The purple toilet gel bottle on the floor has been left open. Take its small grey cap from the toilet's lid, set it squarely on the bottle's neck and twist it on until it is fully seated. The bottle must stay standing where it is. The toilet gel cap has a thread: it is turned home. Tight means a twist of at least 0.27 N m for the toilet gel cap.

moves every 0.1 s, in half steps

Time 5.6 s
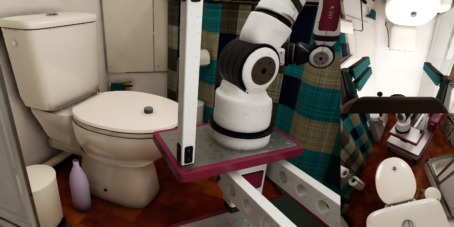C524 R561550485412513546455509411120e598458438

R500496498
R493498503501498496500
R481502510502494489493
R467504518503488483500
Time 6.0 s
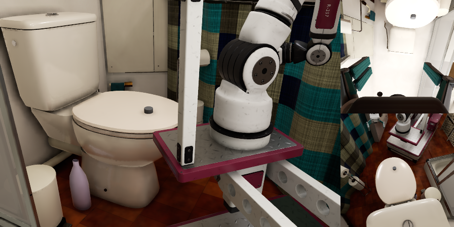C524 R558551487412517544458512410119e596457439

R456506525504486477488
R447508530503484473500
R439508534505484471496
R435508534506484468500
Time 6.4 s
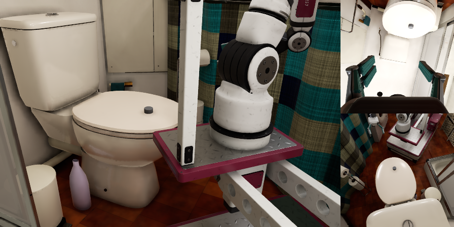C524 R546553494412535533473522406104e585452442

R433506535508486466496
R435506533508486466500
R436506530508486468496
R438506530508486468500
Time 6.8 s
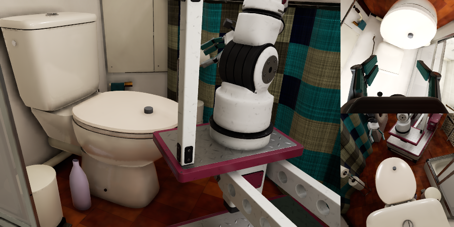C524 R532555502420554526491531405096e571448442

R440506527508486468496
R443506523510486468500
R445504520510486468496
R448504516510486468500
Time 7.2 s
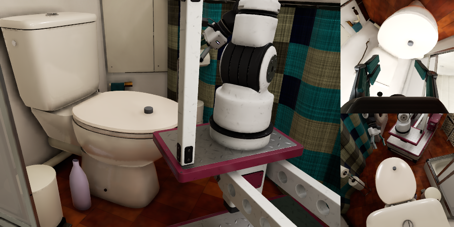C524 R519557507432570521510537408087e560445439

R451506511510484468496
R455506508511484470500
R456506506511484470496
R458506504511482470500
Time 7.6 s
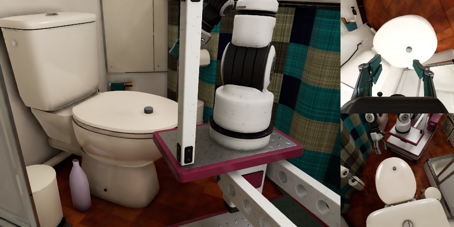C524 R509559509448583520530539413079e554445438

R461506499511482470496
R464506494511482470500
R468508492511482472496
R470510489511482472500
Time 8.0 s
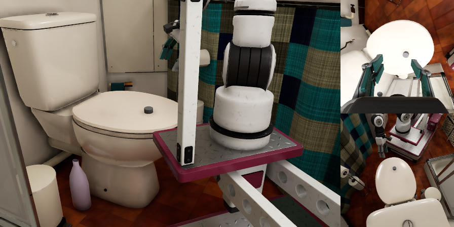C524 R501562508465591520550537422070e549444438

R473512487511480472500
R473514485511480472500
R476516482511480472500
R478518480511478472500
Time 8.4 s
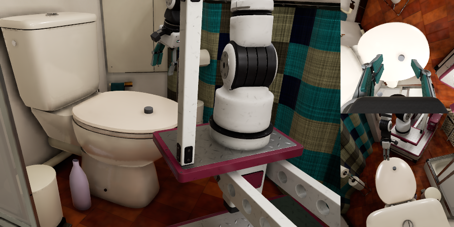C524 R494566505481595523569530434070e543445439

R478520478511478472500
R479524477511480472500
R479530475511478472500
R477536474511478472500
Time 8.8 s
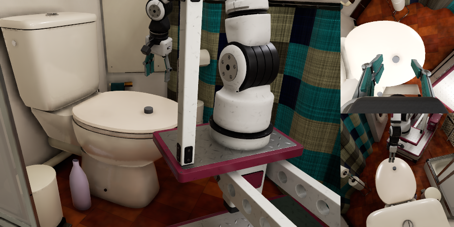C524 R489572500497596529584518448070e534447442

R475540474511478472500
R475542476512480475500
R476542480510484480500
R479538484509486482500
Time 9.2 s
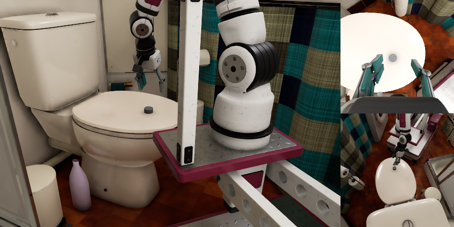C524 R483583495510593536592505461070e520451446

R482534489508490486500e449526520
R486524492504494491500
R489516496503496493500
R493506497
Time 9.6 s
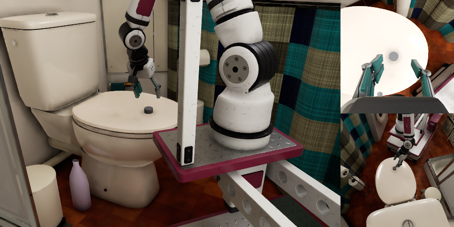C524 R480588494515591540594500466070e511456450

hold
hold
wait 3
R504494499
hold
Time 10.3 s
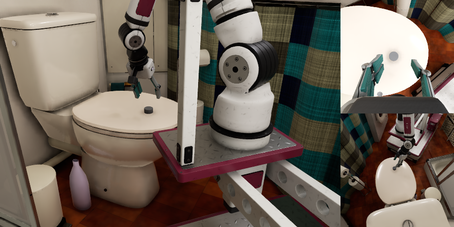C524 R480588494515591540594500465070e510456450

hold
hold
R498518509500498500495
R493542518500498500489
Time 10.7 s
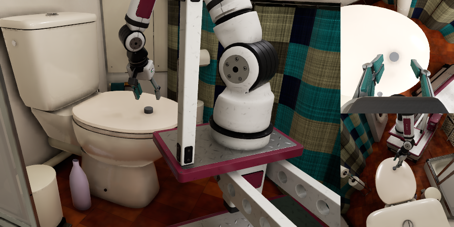C524 R480591495515591540594500466061e509457451

R494558523
R497560525
R502548520
R502530512
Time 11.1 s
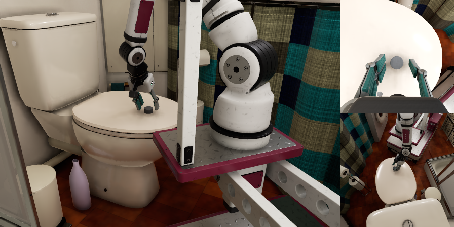C524 R479603500515591539594499466059e499466457

R501518506
R503510504500500502497
R502502502
hold
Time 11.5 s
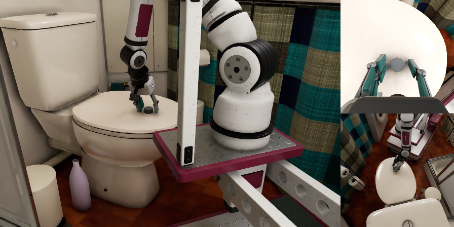C524 R479606501514591540594500466056e497468458

hold
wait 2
R500496500500500500475
R500496498
hold
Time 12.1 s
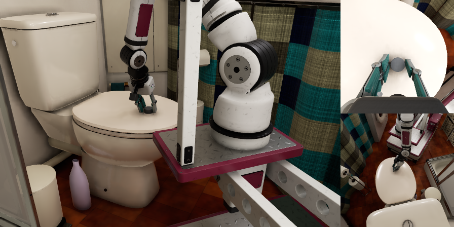C524 R479606500514591540594500466034e497468458

hold
hold
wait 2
R495478495502492500500
R486454488502484502500
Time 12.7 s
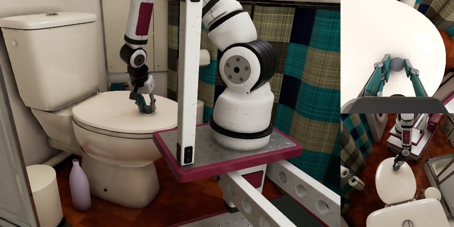C524 R478603500512590541595501470034e498467457

R471432485499480504500
R461422485495478507500
R446420484488476512500
R436428482483476519500
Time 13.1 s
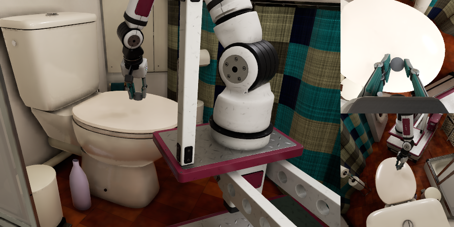C524 R468587496499593537599507486034e510457452

R427440479480478524500
R424452476478480524500
R422468472478482526500e538504538
R418480466481484530500e525512544
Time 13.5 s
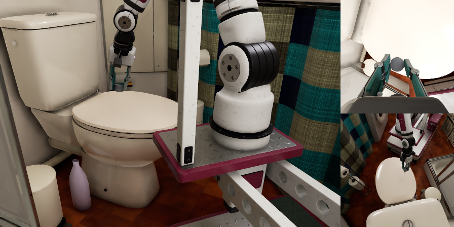C524 R452578491477595522597524498034e521455455

R413498457482486532500
R410514452483488530500
R414534451487492527500
R417548450492496522500
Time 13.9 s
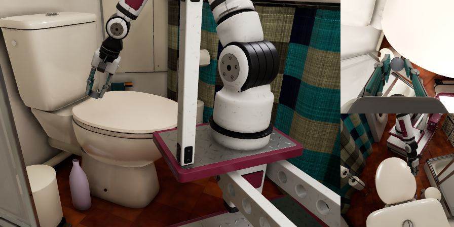C524 R435582482459591510591541502034e517460463

R429558456497498515500
R440562462502500510500
R446570471505502503500
R447580475509506496500
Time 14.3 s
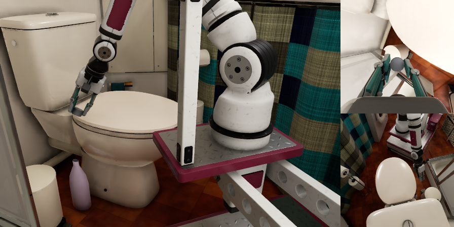C524 R419598474453588510588547503034e495468455

R450592483512508490500
R454594494517508485500
R460594505518508478500
R466592514521508472500
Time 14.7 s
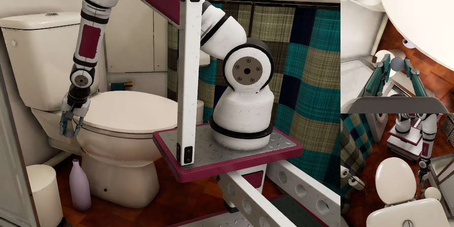C524 R410617473463591521593537502034e471485439

R474582525521510470500
R477574531521510470500
R482560532519506472500
R487550531515506473500
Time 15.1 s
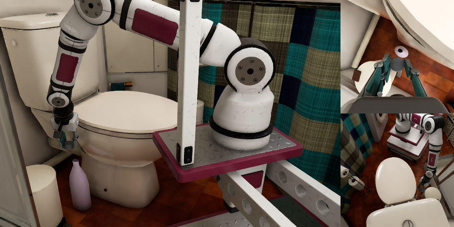C524 R404635480489593536599512500034e458505432

R492534524512506479500
R494524521509504484500
R495514515506502489500
R498508513505502493500
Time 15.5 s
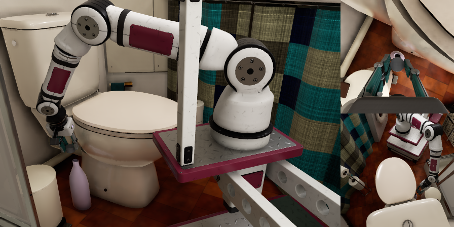C524 R403640484500591541600501497034e455518433

R499502504
hold
hold
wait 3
R500494502
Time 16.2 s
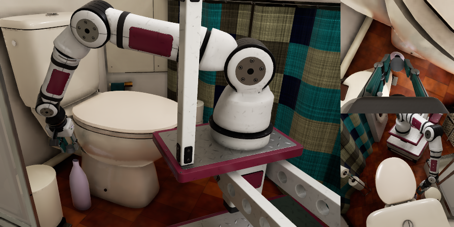C524 R403641484501591542600500497034e454519433

hold
hold
R502498500500498500505
R505506503505496505500
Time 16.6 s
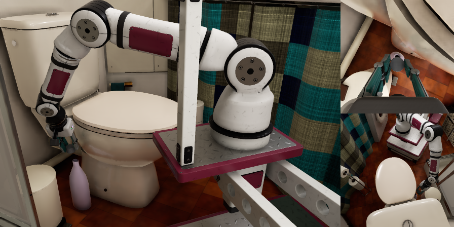C524 R403641485501591542600500498034e454519433

R507518507509494515492
R510528508514492522504
R512532512517490525492
R512528512517490523500
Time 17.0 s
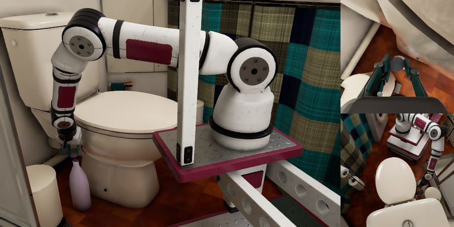C524 R405649487484585551599516505034e452524421

R510522510514492520500
R505518505508496513500
R502516502
R502514498
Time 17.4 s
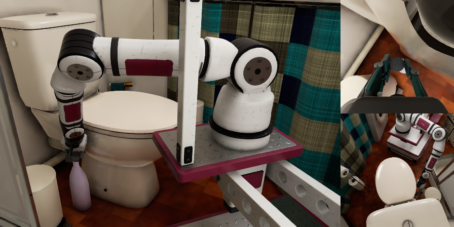C524 R406653488476580555597523508034e451535409

R502510498
R500506500
hold
R498498502
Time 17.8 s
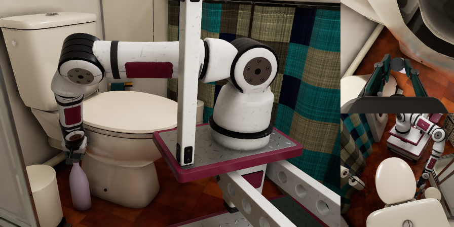C524 R406655488477580555597523508034e451537409

R496496503
R494496503
R496498501498498498500
R496500503491500485500
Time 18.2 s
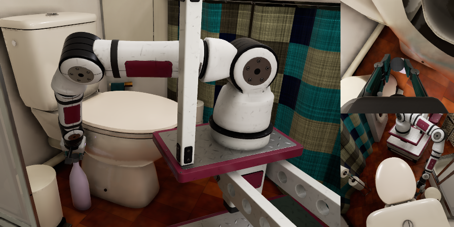C524 R405655489478582553597521509034e451537411

R494500503485500474500
R493502503482500469500
R493502503482500471500
R494502503486500482500
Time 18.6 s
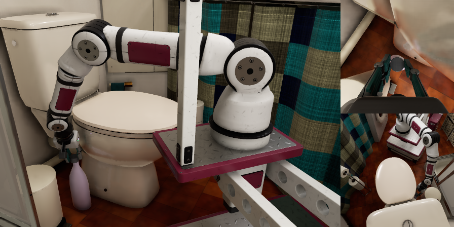C524 R403656490496590543600501507034e453531435

R500502500
R504502497
R506504497500500500500
hold
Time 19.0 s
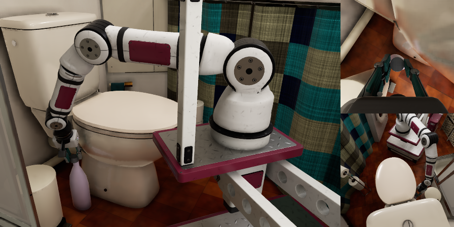C524 R403656490497591542600500507034e453532438

hold
hold
R500490500497500493500
R496476503491500485500
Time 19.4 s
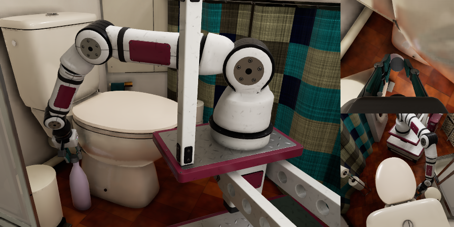C524 R403655490501591541600496507034e454532439

R491470508488500480500
R491474506485500476500
R493482505485500476500
R497486505488500480500
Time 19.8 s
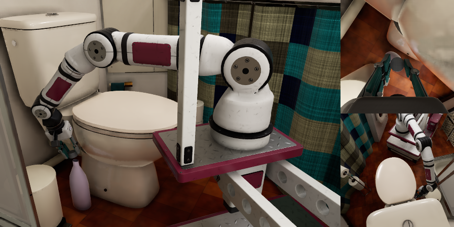C524 R401651491516594531598480509034e456537448

R498490502493500487500
hold
hold
hold
R502500502
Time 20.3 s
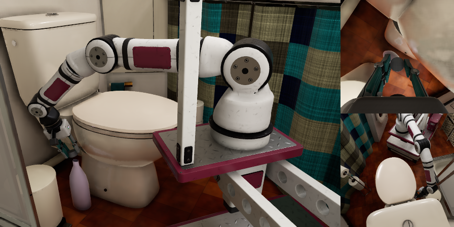C524 R401650491520594529597477509034e456542450

R504506501500500502500
R502512502
R502514500
R502514500
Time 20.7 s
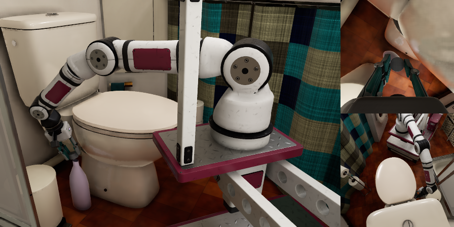C524 R401653492519594529597477509034e456544450

R500508500
R500504500
R502502500
R504500497
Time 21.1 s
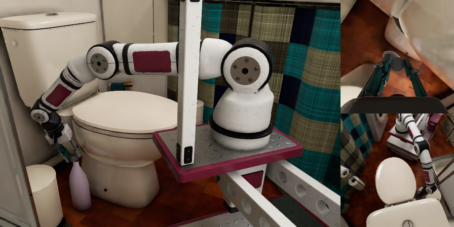C524 R401656492519594529597477509034e456546450

R506496497
R507494497
R507496497500500502500
R506498497508500513500
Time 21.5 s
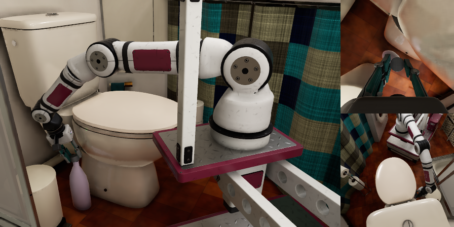C524 R402656491519594530597478509034e456544450

R509500496515500526500e492438477
R511500494518500533500
R511500494516500532500
R506498497510500519500
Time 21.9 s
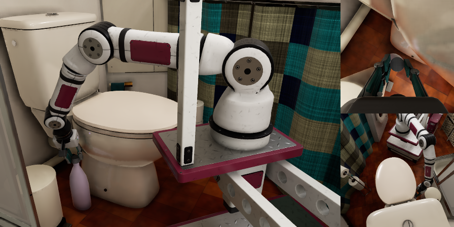C524 R404657490499591541600498507034e454532441

R500500500
hold
R498500500
hold
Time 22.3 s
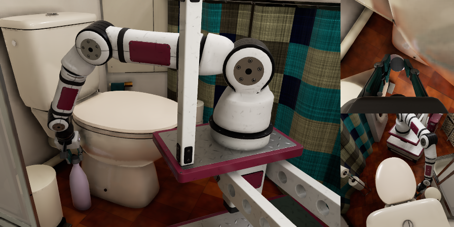C524 R404658490497591542600500507034e454532439

hold
hold
R500498500502500500490
R500502500
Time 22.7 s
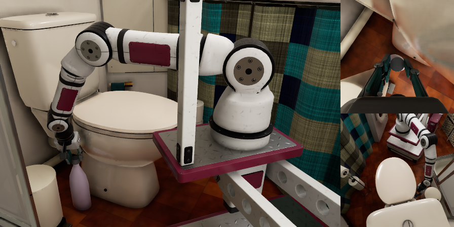C524 R404658490497591542600500507034e453533439

R502504500
R502506502
R506516499498500500500
R510524498496504499500
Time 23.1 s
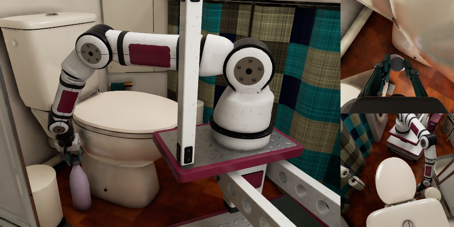C524 R404660490497590542600500507034e453535439

R512528498496516499500
R512528498498528498500
R509528496498534498500
R509528496498536498500
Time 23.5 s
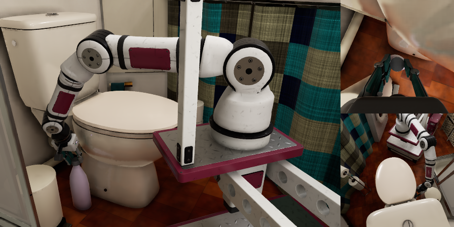C524 R404660490506591542599500487034e453538440

R509528496498536498500
R509528496498536498500
R509528496498536498500
R509528496498536500500
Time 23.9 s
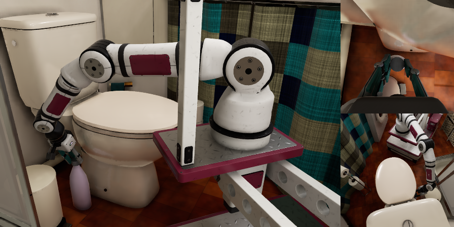C524 R403660490517591539592500461034e454545441

R508528499498536500500
R508528499498536500500
R508528499498536500500
R507528497498534500500
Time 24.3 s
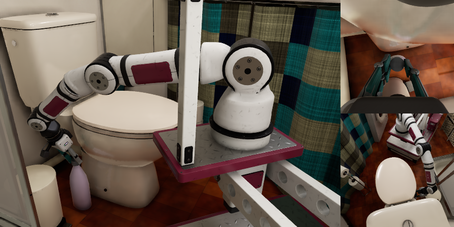C524 R403660491527591533579499438034e455555444

R507528497498522500500
hold
hold
hold
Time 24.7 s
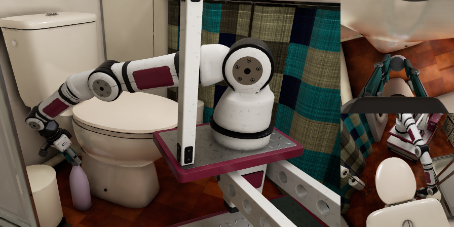C524 R403660491529591531575499433034e457561445

R506512499
R502498500500500500518
R500496500
R500494500
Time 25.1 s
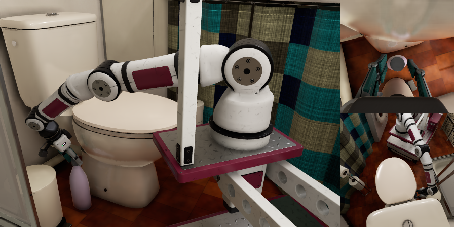C524 R403660491529590532575499433052e457560445

hold
R500494500500498502500
R500496500500484502500
R502498500500470502500
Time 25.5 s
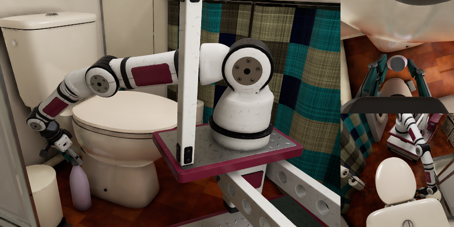C524 R403660491526591534580500440052e456557444

R504500499500466502500
R504500499500464500500
R504498497500464500500
R502498500500464500500
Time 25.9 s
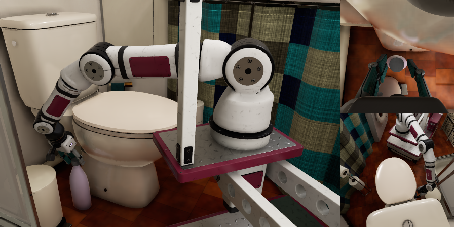C524 R404661491516591539593500463052e454547441

R502500502500464500500
R502500500500464500500
R502498500500466500500e501474504
R502498500500466500500
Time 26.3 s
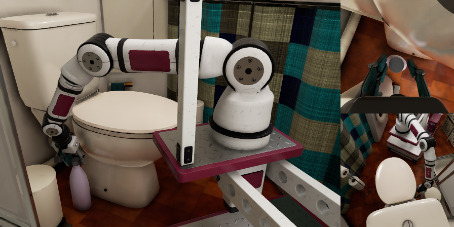C524 R404662491506590542599500486052e453541440

R502496502498466500500
R502496498498464500500
R502496500500464500500
R502496500500464502500
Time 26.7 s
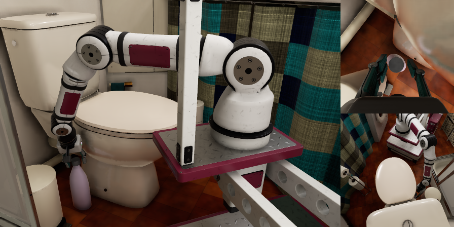C524 R404662491493591542599500517052e453535440

R502496502500466502500
R502494502500466500500
R502496500500472500500
R502496502500480500500
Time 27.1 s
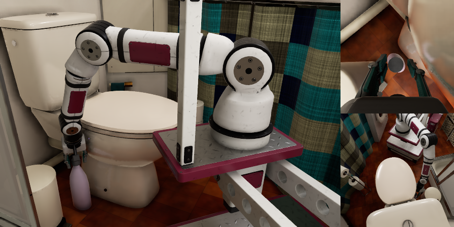C524 R405662491484591539593500537052e453532439

hold
hold
R498496500500500500496
R496496499
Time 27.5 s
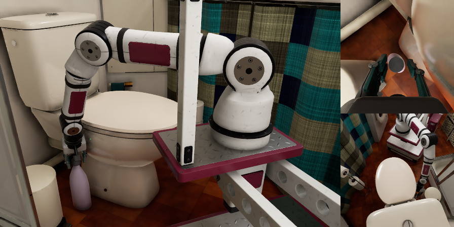C524 R404662490483590539591500541048e453532439

R498496498498500500460
R500496500498500500460
R500496500500500500463
hold
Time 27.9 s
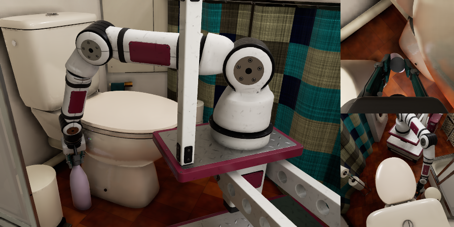C524 R404662490483591539591500541034e454532440

R504504499
R508520499498500498500
R510528498498508498500
R512528498498524498500
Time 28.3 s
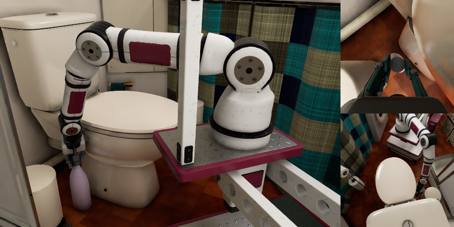C524 R404662490484590540593500537034e453533440

R509528496498534498500
R509528496498536498500
R509528496498538498500
R509528496498538498500
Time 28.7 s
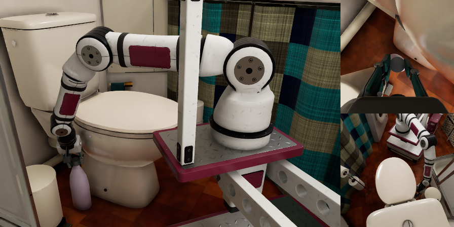C524 R404662490496591542599500511034e453536439

R509528496498538498500
R509528496498536498500
R509528496498536498500
R509528496498538498500
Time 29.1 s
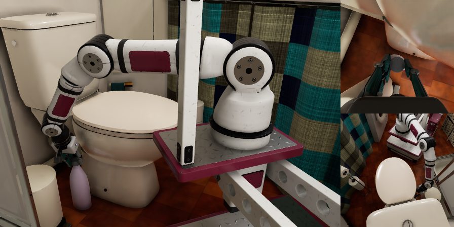C524 R404663490507591542599499484034e453542440

R509528496498538500500
R509528496498538500500
R509528496498538498500
R509528496498538500500
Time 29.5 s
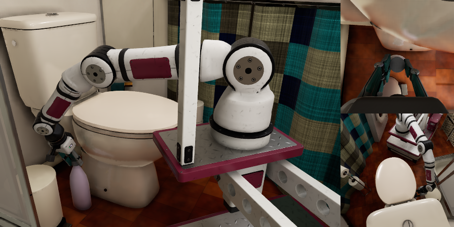C524 R404663491518591538590500457034e454549442

R509528496500536500500
R509528496500538500500
R509528496498530500500
hold
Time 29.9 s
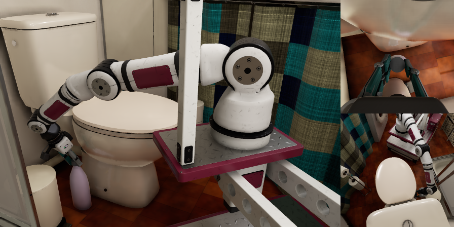C524 R403663491527591533578500438034e456560444

hold
hold
R506512497
R502498500500500500518
R502496500
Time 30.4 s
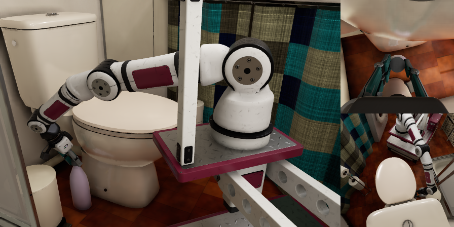C524 R403663491527591533578500438034e456560444

R502494500
hold
R500494500500498502500
R500496500500486502500
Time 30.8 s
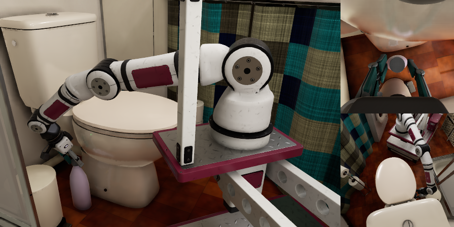C524 R404663491526591533579500438052e456559444

R502496500500472502500
R502494498500464500500
R502494498500464500500
R502494500500464500500e495458497
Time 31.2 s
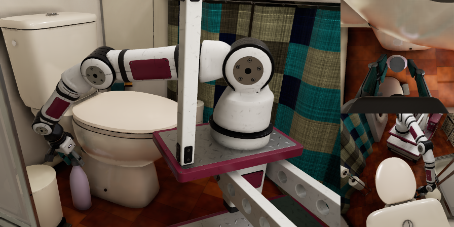C524 R404663490517591539591500458052e454549441

R504494499500464500500
R504494497500464500500
R500494500500464500500
R502496500500466500500
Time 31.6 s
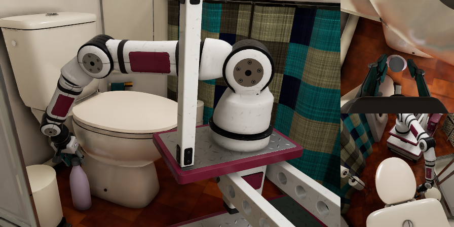C524 R404662490508591542598500481052e453541440

R502496500500466500500
R502496500500464500500
R502496502500464500500
R502494500498464500500
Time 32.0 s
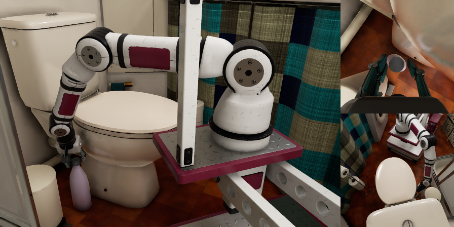C524 R404662490495590542599500512052e453536439

R502496502498464500500
R502496502500466502500
R502496500500468500500
R502494500500472500500
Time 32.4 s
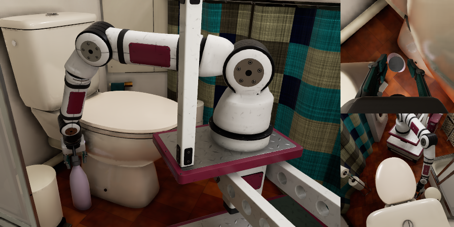C524 R405662490484591539593500537052e454533439

R502496502500480500500
R502496502500490500500
hold
hold
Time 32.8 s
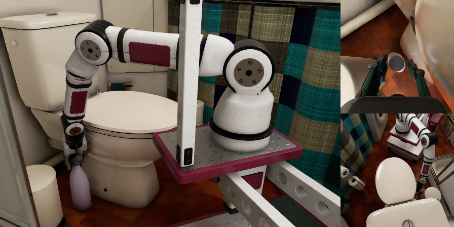C524 R404662490481590538589500546052e453532438

R498496502500500500496
R496496503500500500460
R496496501498500500460
R500496500498500502466
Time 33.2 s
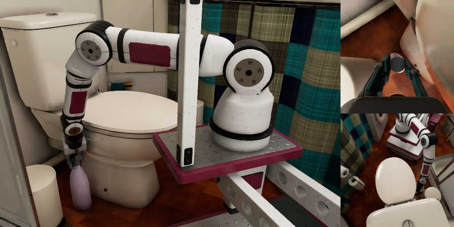C524 R404662490481590538589499546034e454532439

R500496498
R500498498
R504512499498500498500
R510526498498504498500
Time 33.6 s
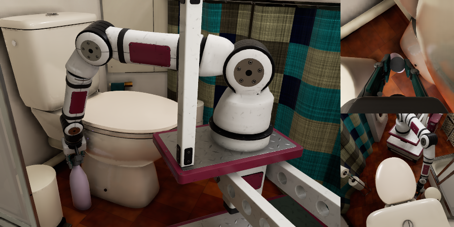C524 R404662490481590538589499546034e454533440

R511528496498516498500
R509528496498528498500
R509528496496534499500
R510528498498536498500
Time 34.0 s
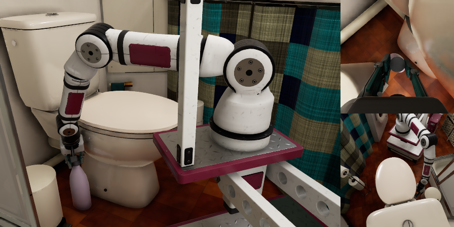C524 R404663490487590541595499530034e453534439

R510528498498536498500
R509528496496536499500
R509528496498536498500
R509528496498536498500
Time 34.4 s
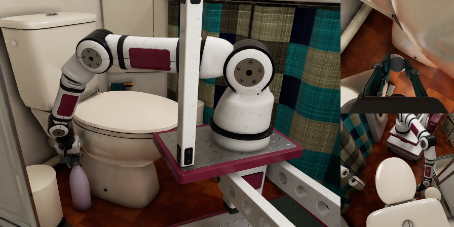C524 R404663490499590543600499504034e453539439

R509528496498538498500e504548520
R509528496498538498500e504550520
R509528496498536500500
R509528496498536500500
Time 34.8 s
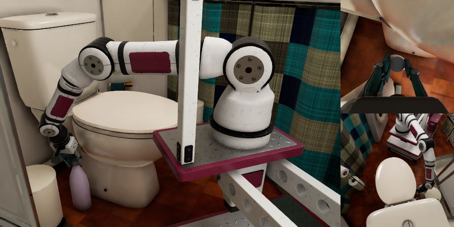C524 R403663490510590541597499477034e454544441

R509528496498536500500
R509528496498536500500
R509528496498536500500
R509528496498536500500
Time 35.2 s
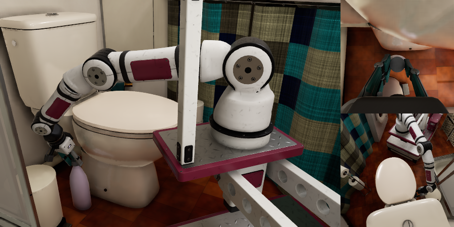C524 R403663490521590537588499453034e455553443

R507528497498536500500
R507528497498534500500
R509528496498522500500
hold
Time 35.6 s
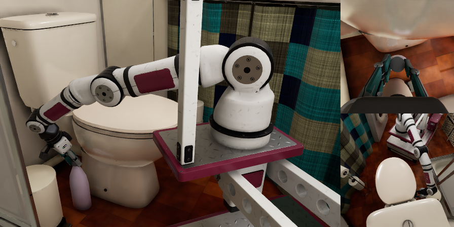C524 R403663491529590532575499434034e458566445

hold
R506512497
R502498500500500500518
R502494500
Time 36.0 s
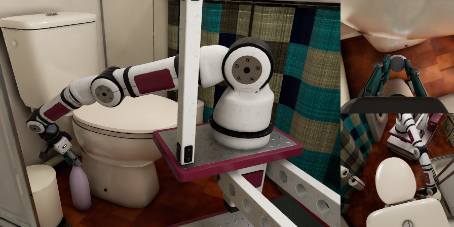C524 R403663490529590531575499434040e458566445

R500492500
hold
R500494500500496502500
R502494500500484502500
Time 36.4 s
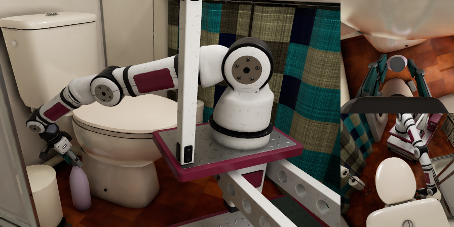C524 R403663491529590532576499435052e458564445

R502494498501470504500
R502496498500464502500
R502494500500462500500
R504496499500462500500
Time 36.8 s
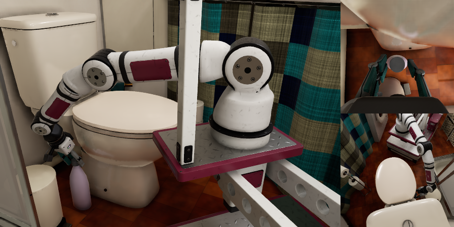C524 R403663490520591537588500452052e454550442

R502494500500464502500
R502494502498464500500
R502494500498462500500
R502496500500462500500
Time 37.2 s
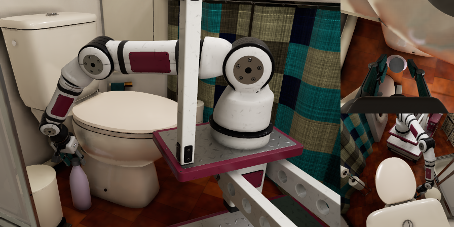C524 R404662491509591541598500479052e453542440

R502496500500464500500
R502496500500464500500
R502496500500464500500
R502496500500464500500
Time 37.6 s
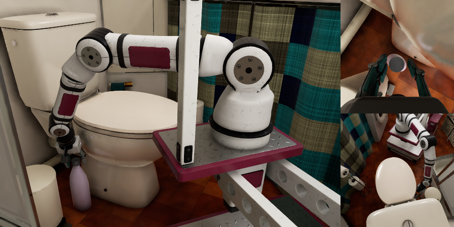C524 R404663490496591542599500511052e453536439

R502494502500464500500
R502496500500462500500
R502496500500464502500
R502496502500470502500
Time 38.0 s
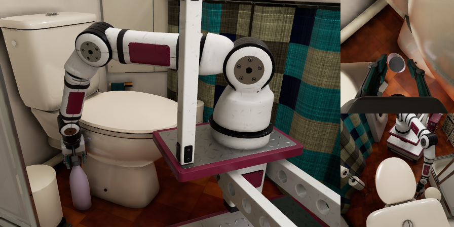C524 R404663490484591539593500537052e453533439

R502496502500480500500
R500496502500490500500
hold
hold
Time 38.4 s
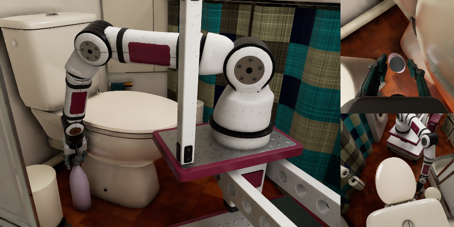C524 R404663490480590538589500546052e453532438

R502496502
R502496502498500500496
R498496502
R497496505500500500500
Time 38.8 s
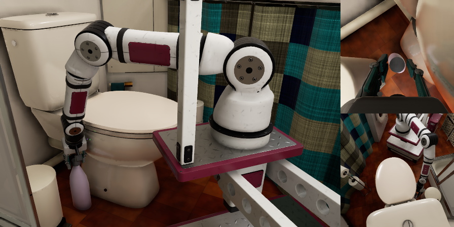C524 R404663491480590538589500546048e453532438

hold
hold
hold
R500496500500500502460
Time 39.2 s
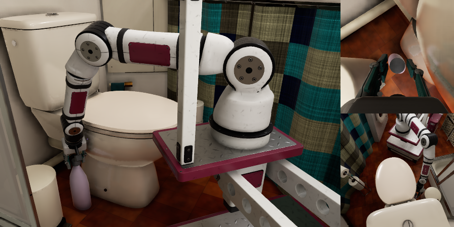C524 R404663491480590538589500546045e453533439

R500496500500500502460
R502496500500500500463
hold
R502498500
R506512499498500498500
R510524498497502496500
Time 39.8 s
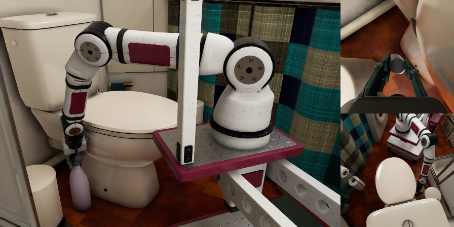C524 R404663491480590539589500546033e453533438

R512528498497516496500
R511528496497530496500
R509528496497538496500e503536514
R509528496497538496500e503538516
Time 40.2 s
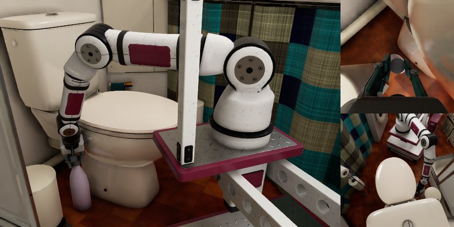C524 R404663491487590541596500529033e453535439

R509528496498538498500e501542516
R509528496498540498500e502544510
R509528496498540498500
R509528496498538498500
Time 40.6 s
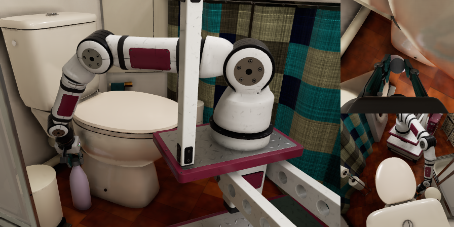C524 R404663491500590543600500500033e453539440

R507528497498538498500
R507528497498538498500
R507528495498538498500
R507528495498538498500
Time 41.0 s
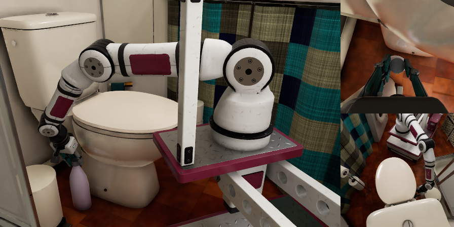C524 R404663491510590542597500476033e454546441

R507528495498540498500
R507528497498540500500
R507528497498538500500
R506528497498536500500
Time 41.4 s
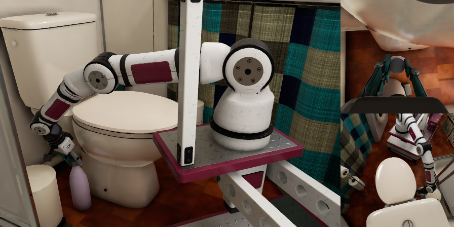C524 R404663491523590536585500447033e455556443

R506528497498524500500
R507528497
hold
hold
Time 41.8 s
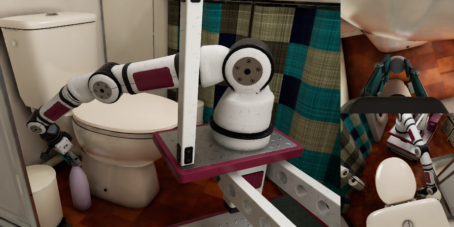C524 R403663491527590534579499438033e457562444

R504512497
R502498500500500500519
R500496500
hold
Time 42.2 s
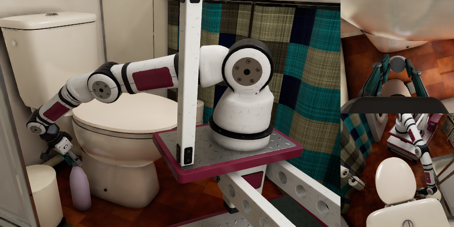C524 R403663491528590534579499438049e457562444

R500494500
R500494500500498502500
R502494500498486502500
R502494500499472504500
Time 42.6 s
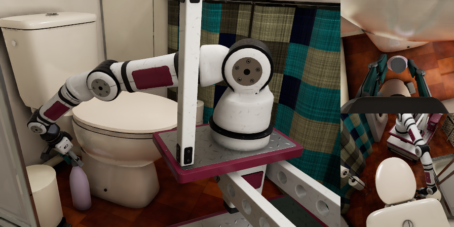C524 R403663491526590535581499442053e456558444

R502494500498466502500
R502494498500466500500
R502496498500466500500
R502494498500466502500
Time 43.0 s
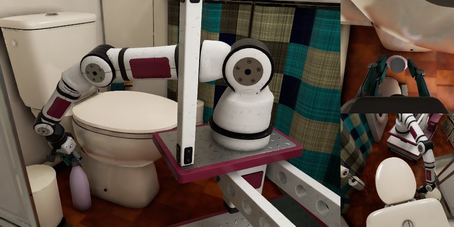C524 R403663491515591540593500464053e454547441

R502494500500466500500
R502494500500466500500
R502496500500466500500
R502496500500466500500
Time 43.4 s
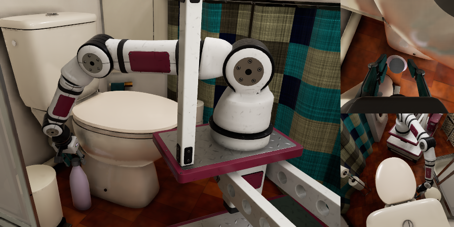C524 R404663491504591542599500490053e453541440

R502496500500466500500
R502496502500466500500
R502496502498466500500
R502494500498466500500
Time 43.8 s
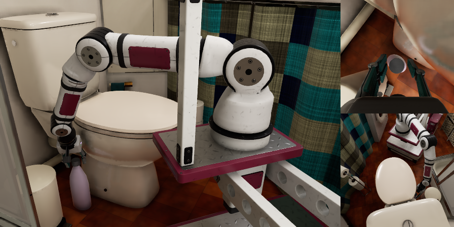C524 R404663491493591542599500516053e453536439

R502496500500468500500
R500496500500468500500
R502496502500474500500
R502496502500480502500
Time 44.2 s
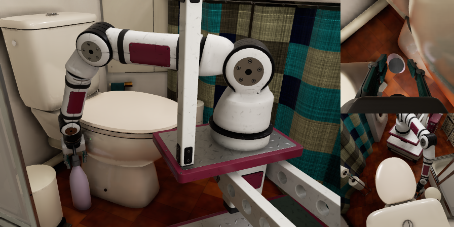C524 R404663491484591539592500538053e454533440

hold
R502496502500498500500
hold
hold
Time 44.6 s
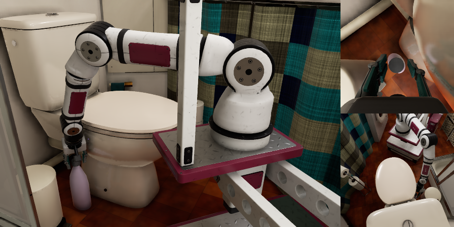C524 R404663491482590539591500542053e453533439

R500496500500500500496
R498496498500500502460
R497496496500500502460
R500496498500500500464
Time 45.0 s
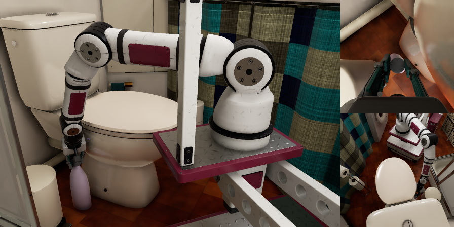C524 R404663491482590539591500542034e453533438

hold
R502498500
R506512499498500498500
R510524498497504496500
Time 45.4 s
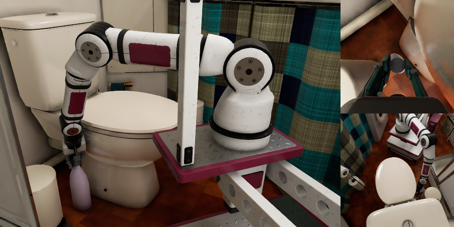C524 R404663491482590539591500542034e453533439

R512528498498516498500
R511528496498530498500e501532518
R509528496498538498500e503534518
R509528496496540499500e500542510
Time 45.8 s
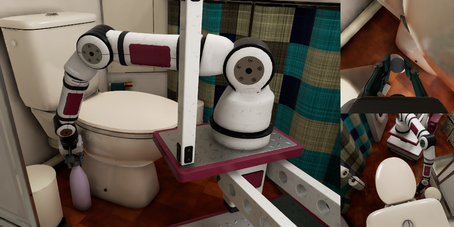C524 R404663491491590542598500521034e453535440

R509528496496538499500e500542502
R509528496498538498500e501546504
R509528496498540498500e504546509
R509528496498540498500e503552514
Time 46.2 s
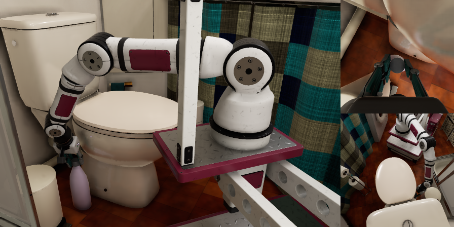C524 R404663491502590543600500496034e453540440

R509528496498538500500
R509528496498538500500
R507528497498540500500
R507528495498540500500
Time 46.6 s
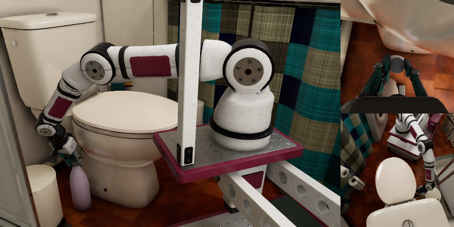C524 R404663491514590540595499468034e454547442

R507528495498540500500
R507528495498540500500
R507528495498538500500
R507528497498536500500
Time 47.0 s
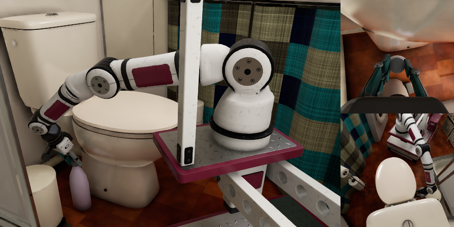C524 R403663491526590534580499440034e456558444

R507528497498524500500
hold
hold
hold
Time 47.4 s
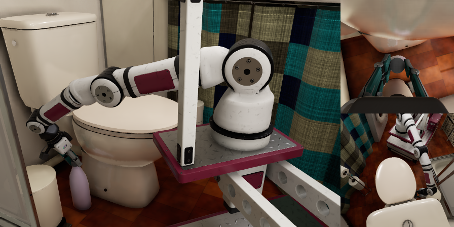C524 R403663491529590532576499435034e458566445

R504512497
R502498500500500500518
R500496500
R500494500
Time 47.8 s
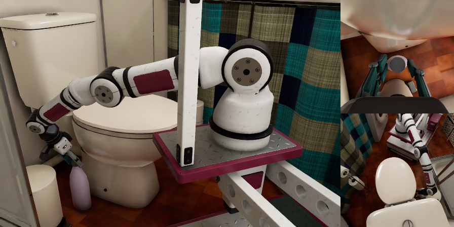C524 R403663491529590532576499435052e458565445

hold
R498492500500498502500
R500496500500486502500
R502496500499472504500
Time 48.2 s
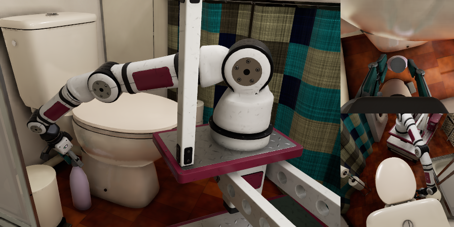C524 R403663491526590534580500440052e457562445

R504494499499466504500
R504494499500466502500
R502494498500468500500
R502494498500468500500
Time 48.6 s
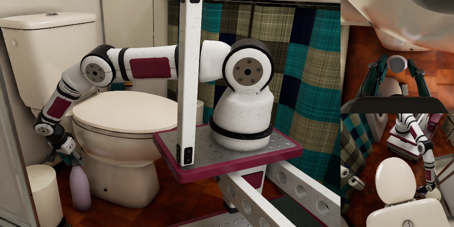C524 R404663491517591539591500460052e454549442

R502494500500466500500
R502496500500466500500
R502496500500466500500
R502494500500468500500
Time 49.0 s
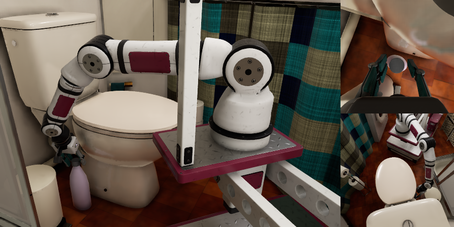C524 R404663491507591542599500484052e453542440

R502494500500468500500
R500496500500466500500
R502496502500466500500
R502494502500468500500
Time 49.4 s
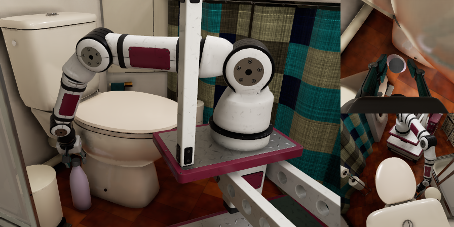C524 R404663491496591542600500510052e453537439

R502494500500468500500
R502496500500468500500
R502496500498474502500
R502496502500482500500
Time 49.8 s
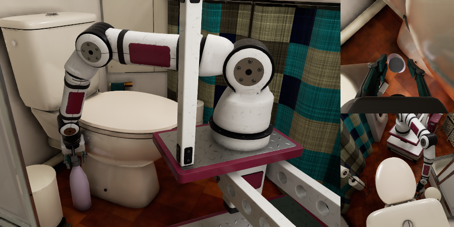C524 R404663491485591540594501533052e453534439

R500496502500490500500
hold
R502496500
hold
R500496500500500500496
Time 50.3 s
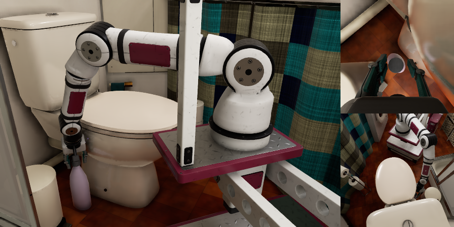C524 R404663491484591539593500536052e454533440

R498494498
R496494499
R496494499500500502500
R500496500
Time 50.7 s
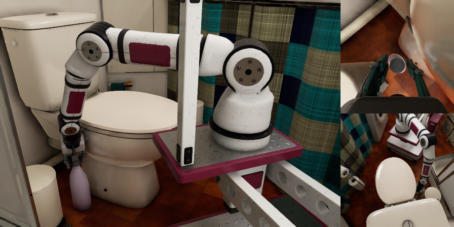C524 R404662491484591539593500536048e454533440

hold
R502496500500500500460
R500496500500500500460
R500496500500500500460
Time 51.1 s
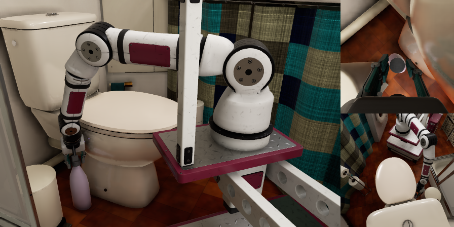C524 R404663491484591539593501536035e454533440

R502496500500500500465
R502498500
R506512499500500498500
R510526498497502496500
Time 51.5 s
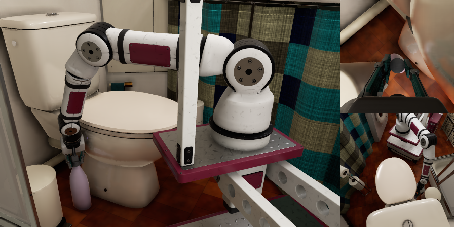C524 R404663491484591539593501536034e454533440

R512528498497514496500
R512530498497526496500e500536512
R511530496498532498500e502534512
R509530496498532498500e502538510
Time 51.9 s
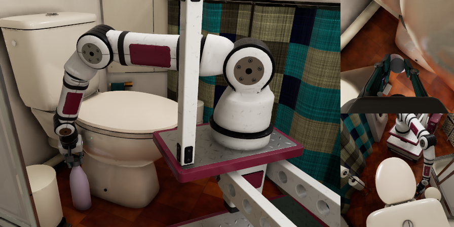C524 R404663491492591541598501518034e454535440

R509530496497532496500
R509530496498530498500
R509528496498520498500
hold
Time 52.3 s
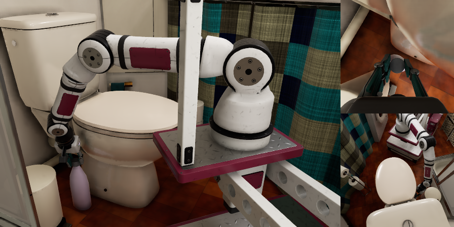C524 R404663491499591542600501501034e454538441

hold
R512528498
R512528498498502498500
R512528498498514498500
R512528498497528496500
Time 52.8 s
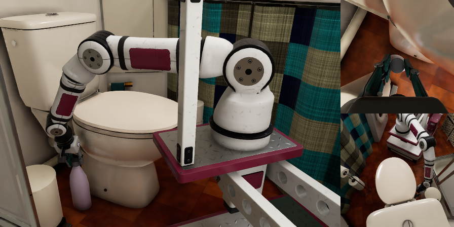C524 R404663491502591542600501494034e454539441

R510528498498534498500
R510528498498534498500
R510528498498534498500
R510528498498536498500
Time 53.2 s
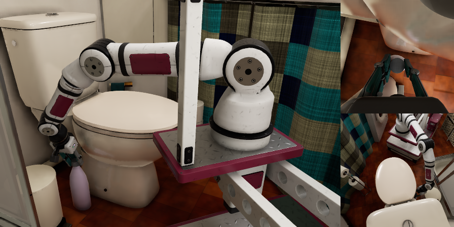C524 R404663491512591540595500470034e454545441

R510528498498536498500
R512528500498536498500
R512528500498536498500
R512528498498532498500
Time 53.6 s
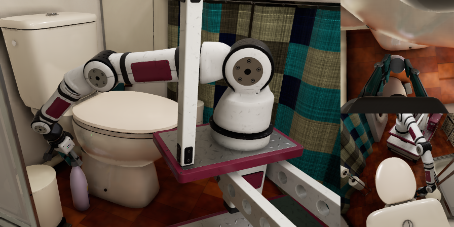C524 R403663491522591535585500447034e455553444

R514528497500522498500
hold
hold
R508512499500500500500
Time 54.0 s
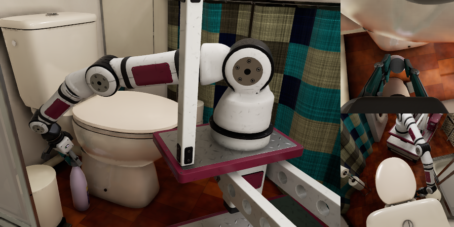C524 R403663491524591534582500443034e456557444

R502498500500498500500
R500494500500484500500
R500494502500468500500
R502494500500462502500
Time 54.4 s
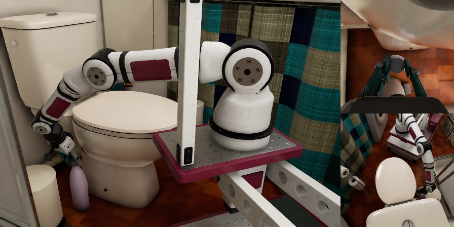C524 R403663491518591538590501456034e455551443

R502494498500464500500
R500494498500478500500
hold
hold
hold
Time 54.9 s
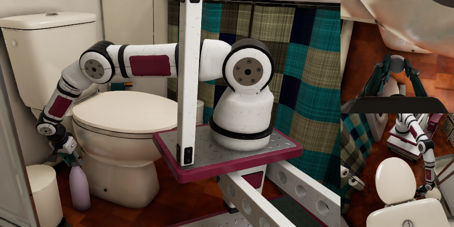C524 R403663491513591540595501469034e454546441

hold
R508512499500500500500
R514528499498502498500
R514532497498516498500
R514532499498532498500
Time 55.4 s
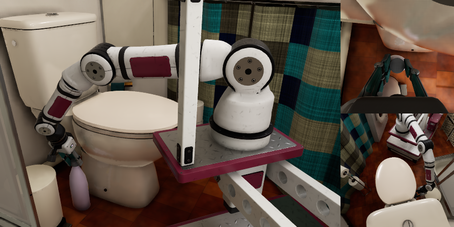C524 R403663491515591539592501462034e454548442

R514532499498540498500
R516532499498538498500
R518532497498524498500
hold
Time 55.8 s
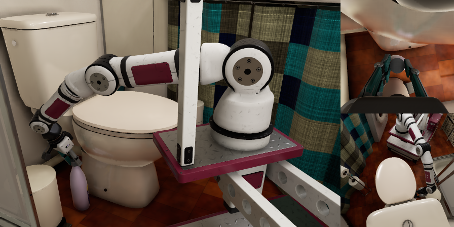C524 R403663491523591535583501444034e456556444

hold
R518536497
R518540499498504498500
R518540499498510498500
R518540499498516498500
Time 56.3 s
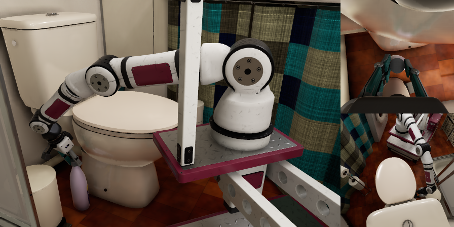C524 R403663491523591534582501442034e456557444

R518540499498520498500
R518540499498520498500
hold
hold
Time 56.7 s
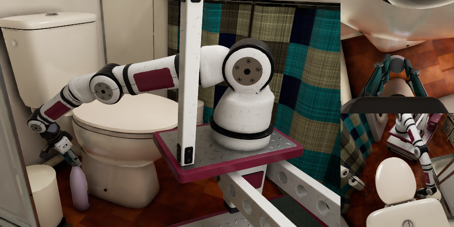C524 R403663491527591532576500435034e458563445

hold
R510518500500502500500
R502498500500500500524
R500494500
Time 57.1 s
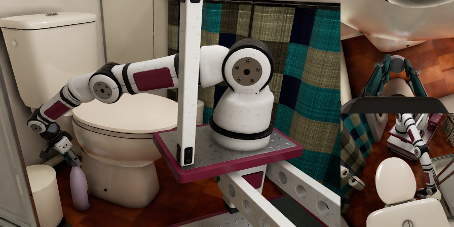C524 R403663491527591532576500435034e457562445

hold
R502494500
R500490498500500502504
R494474491
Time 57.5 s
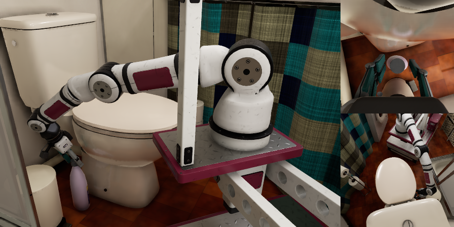C524 R403662492527591532576501435062e457561445

R490452481500500500505
R486426468
R484410458
R488416457
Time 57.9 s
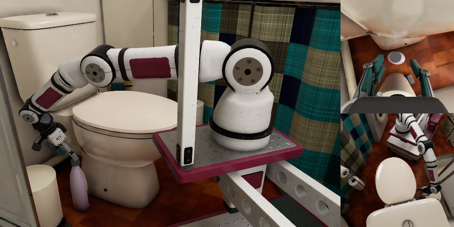C524 R400649485526591532576501435067e454546441

R495434464500500500503e495434485
R497452472
R498464480
R502482487
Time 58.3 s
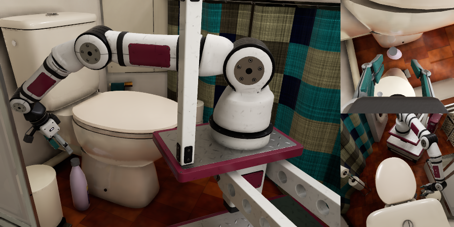C524 R398639479526591532576501435070e453534437

hold
R500496500
hold
hold
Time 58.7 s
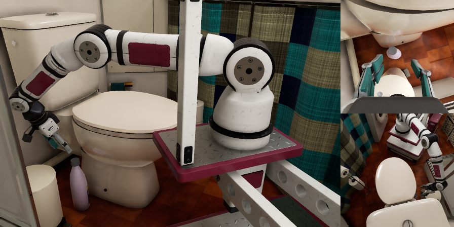C524 R398638478527591532576501435070e453534437

hold
hold
hold
hold
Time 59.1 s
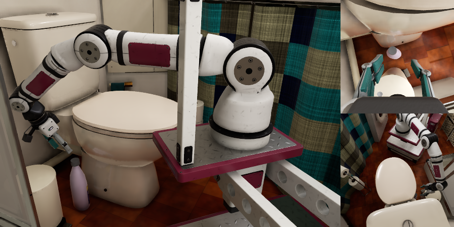C524 R398638478527591532576501435070e453534437

hold
hold
hold
hold
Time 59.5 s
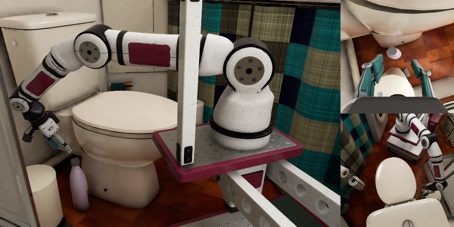C524 R398638478527591532576501435070e453534437

done
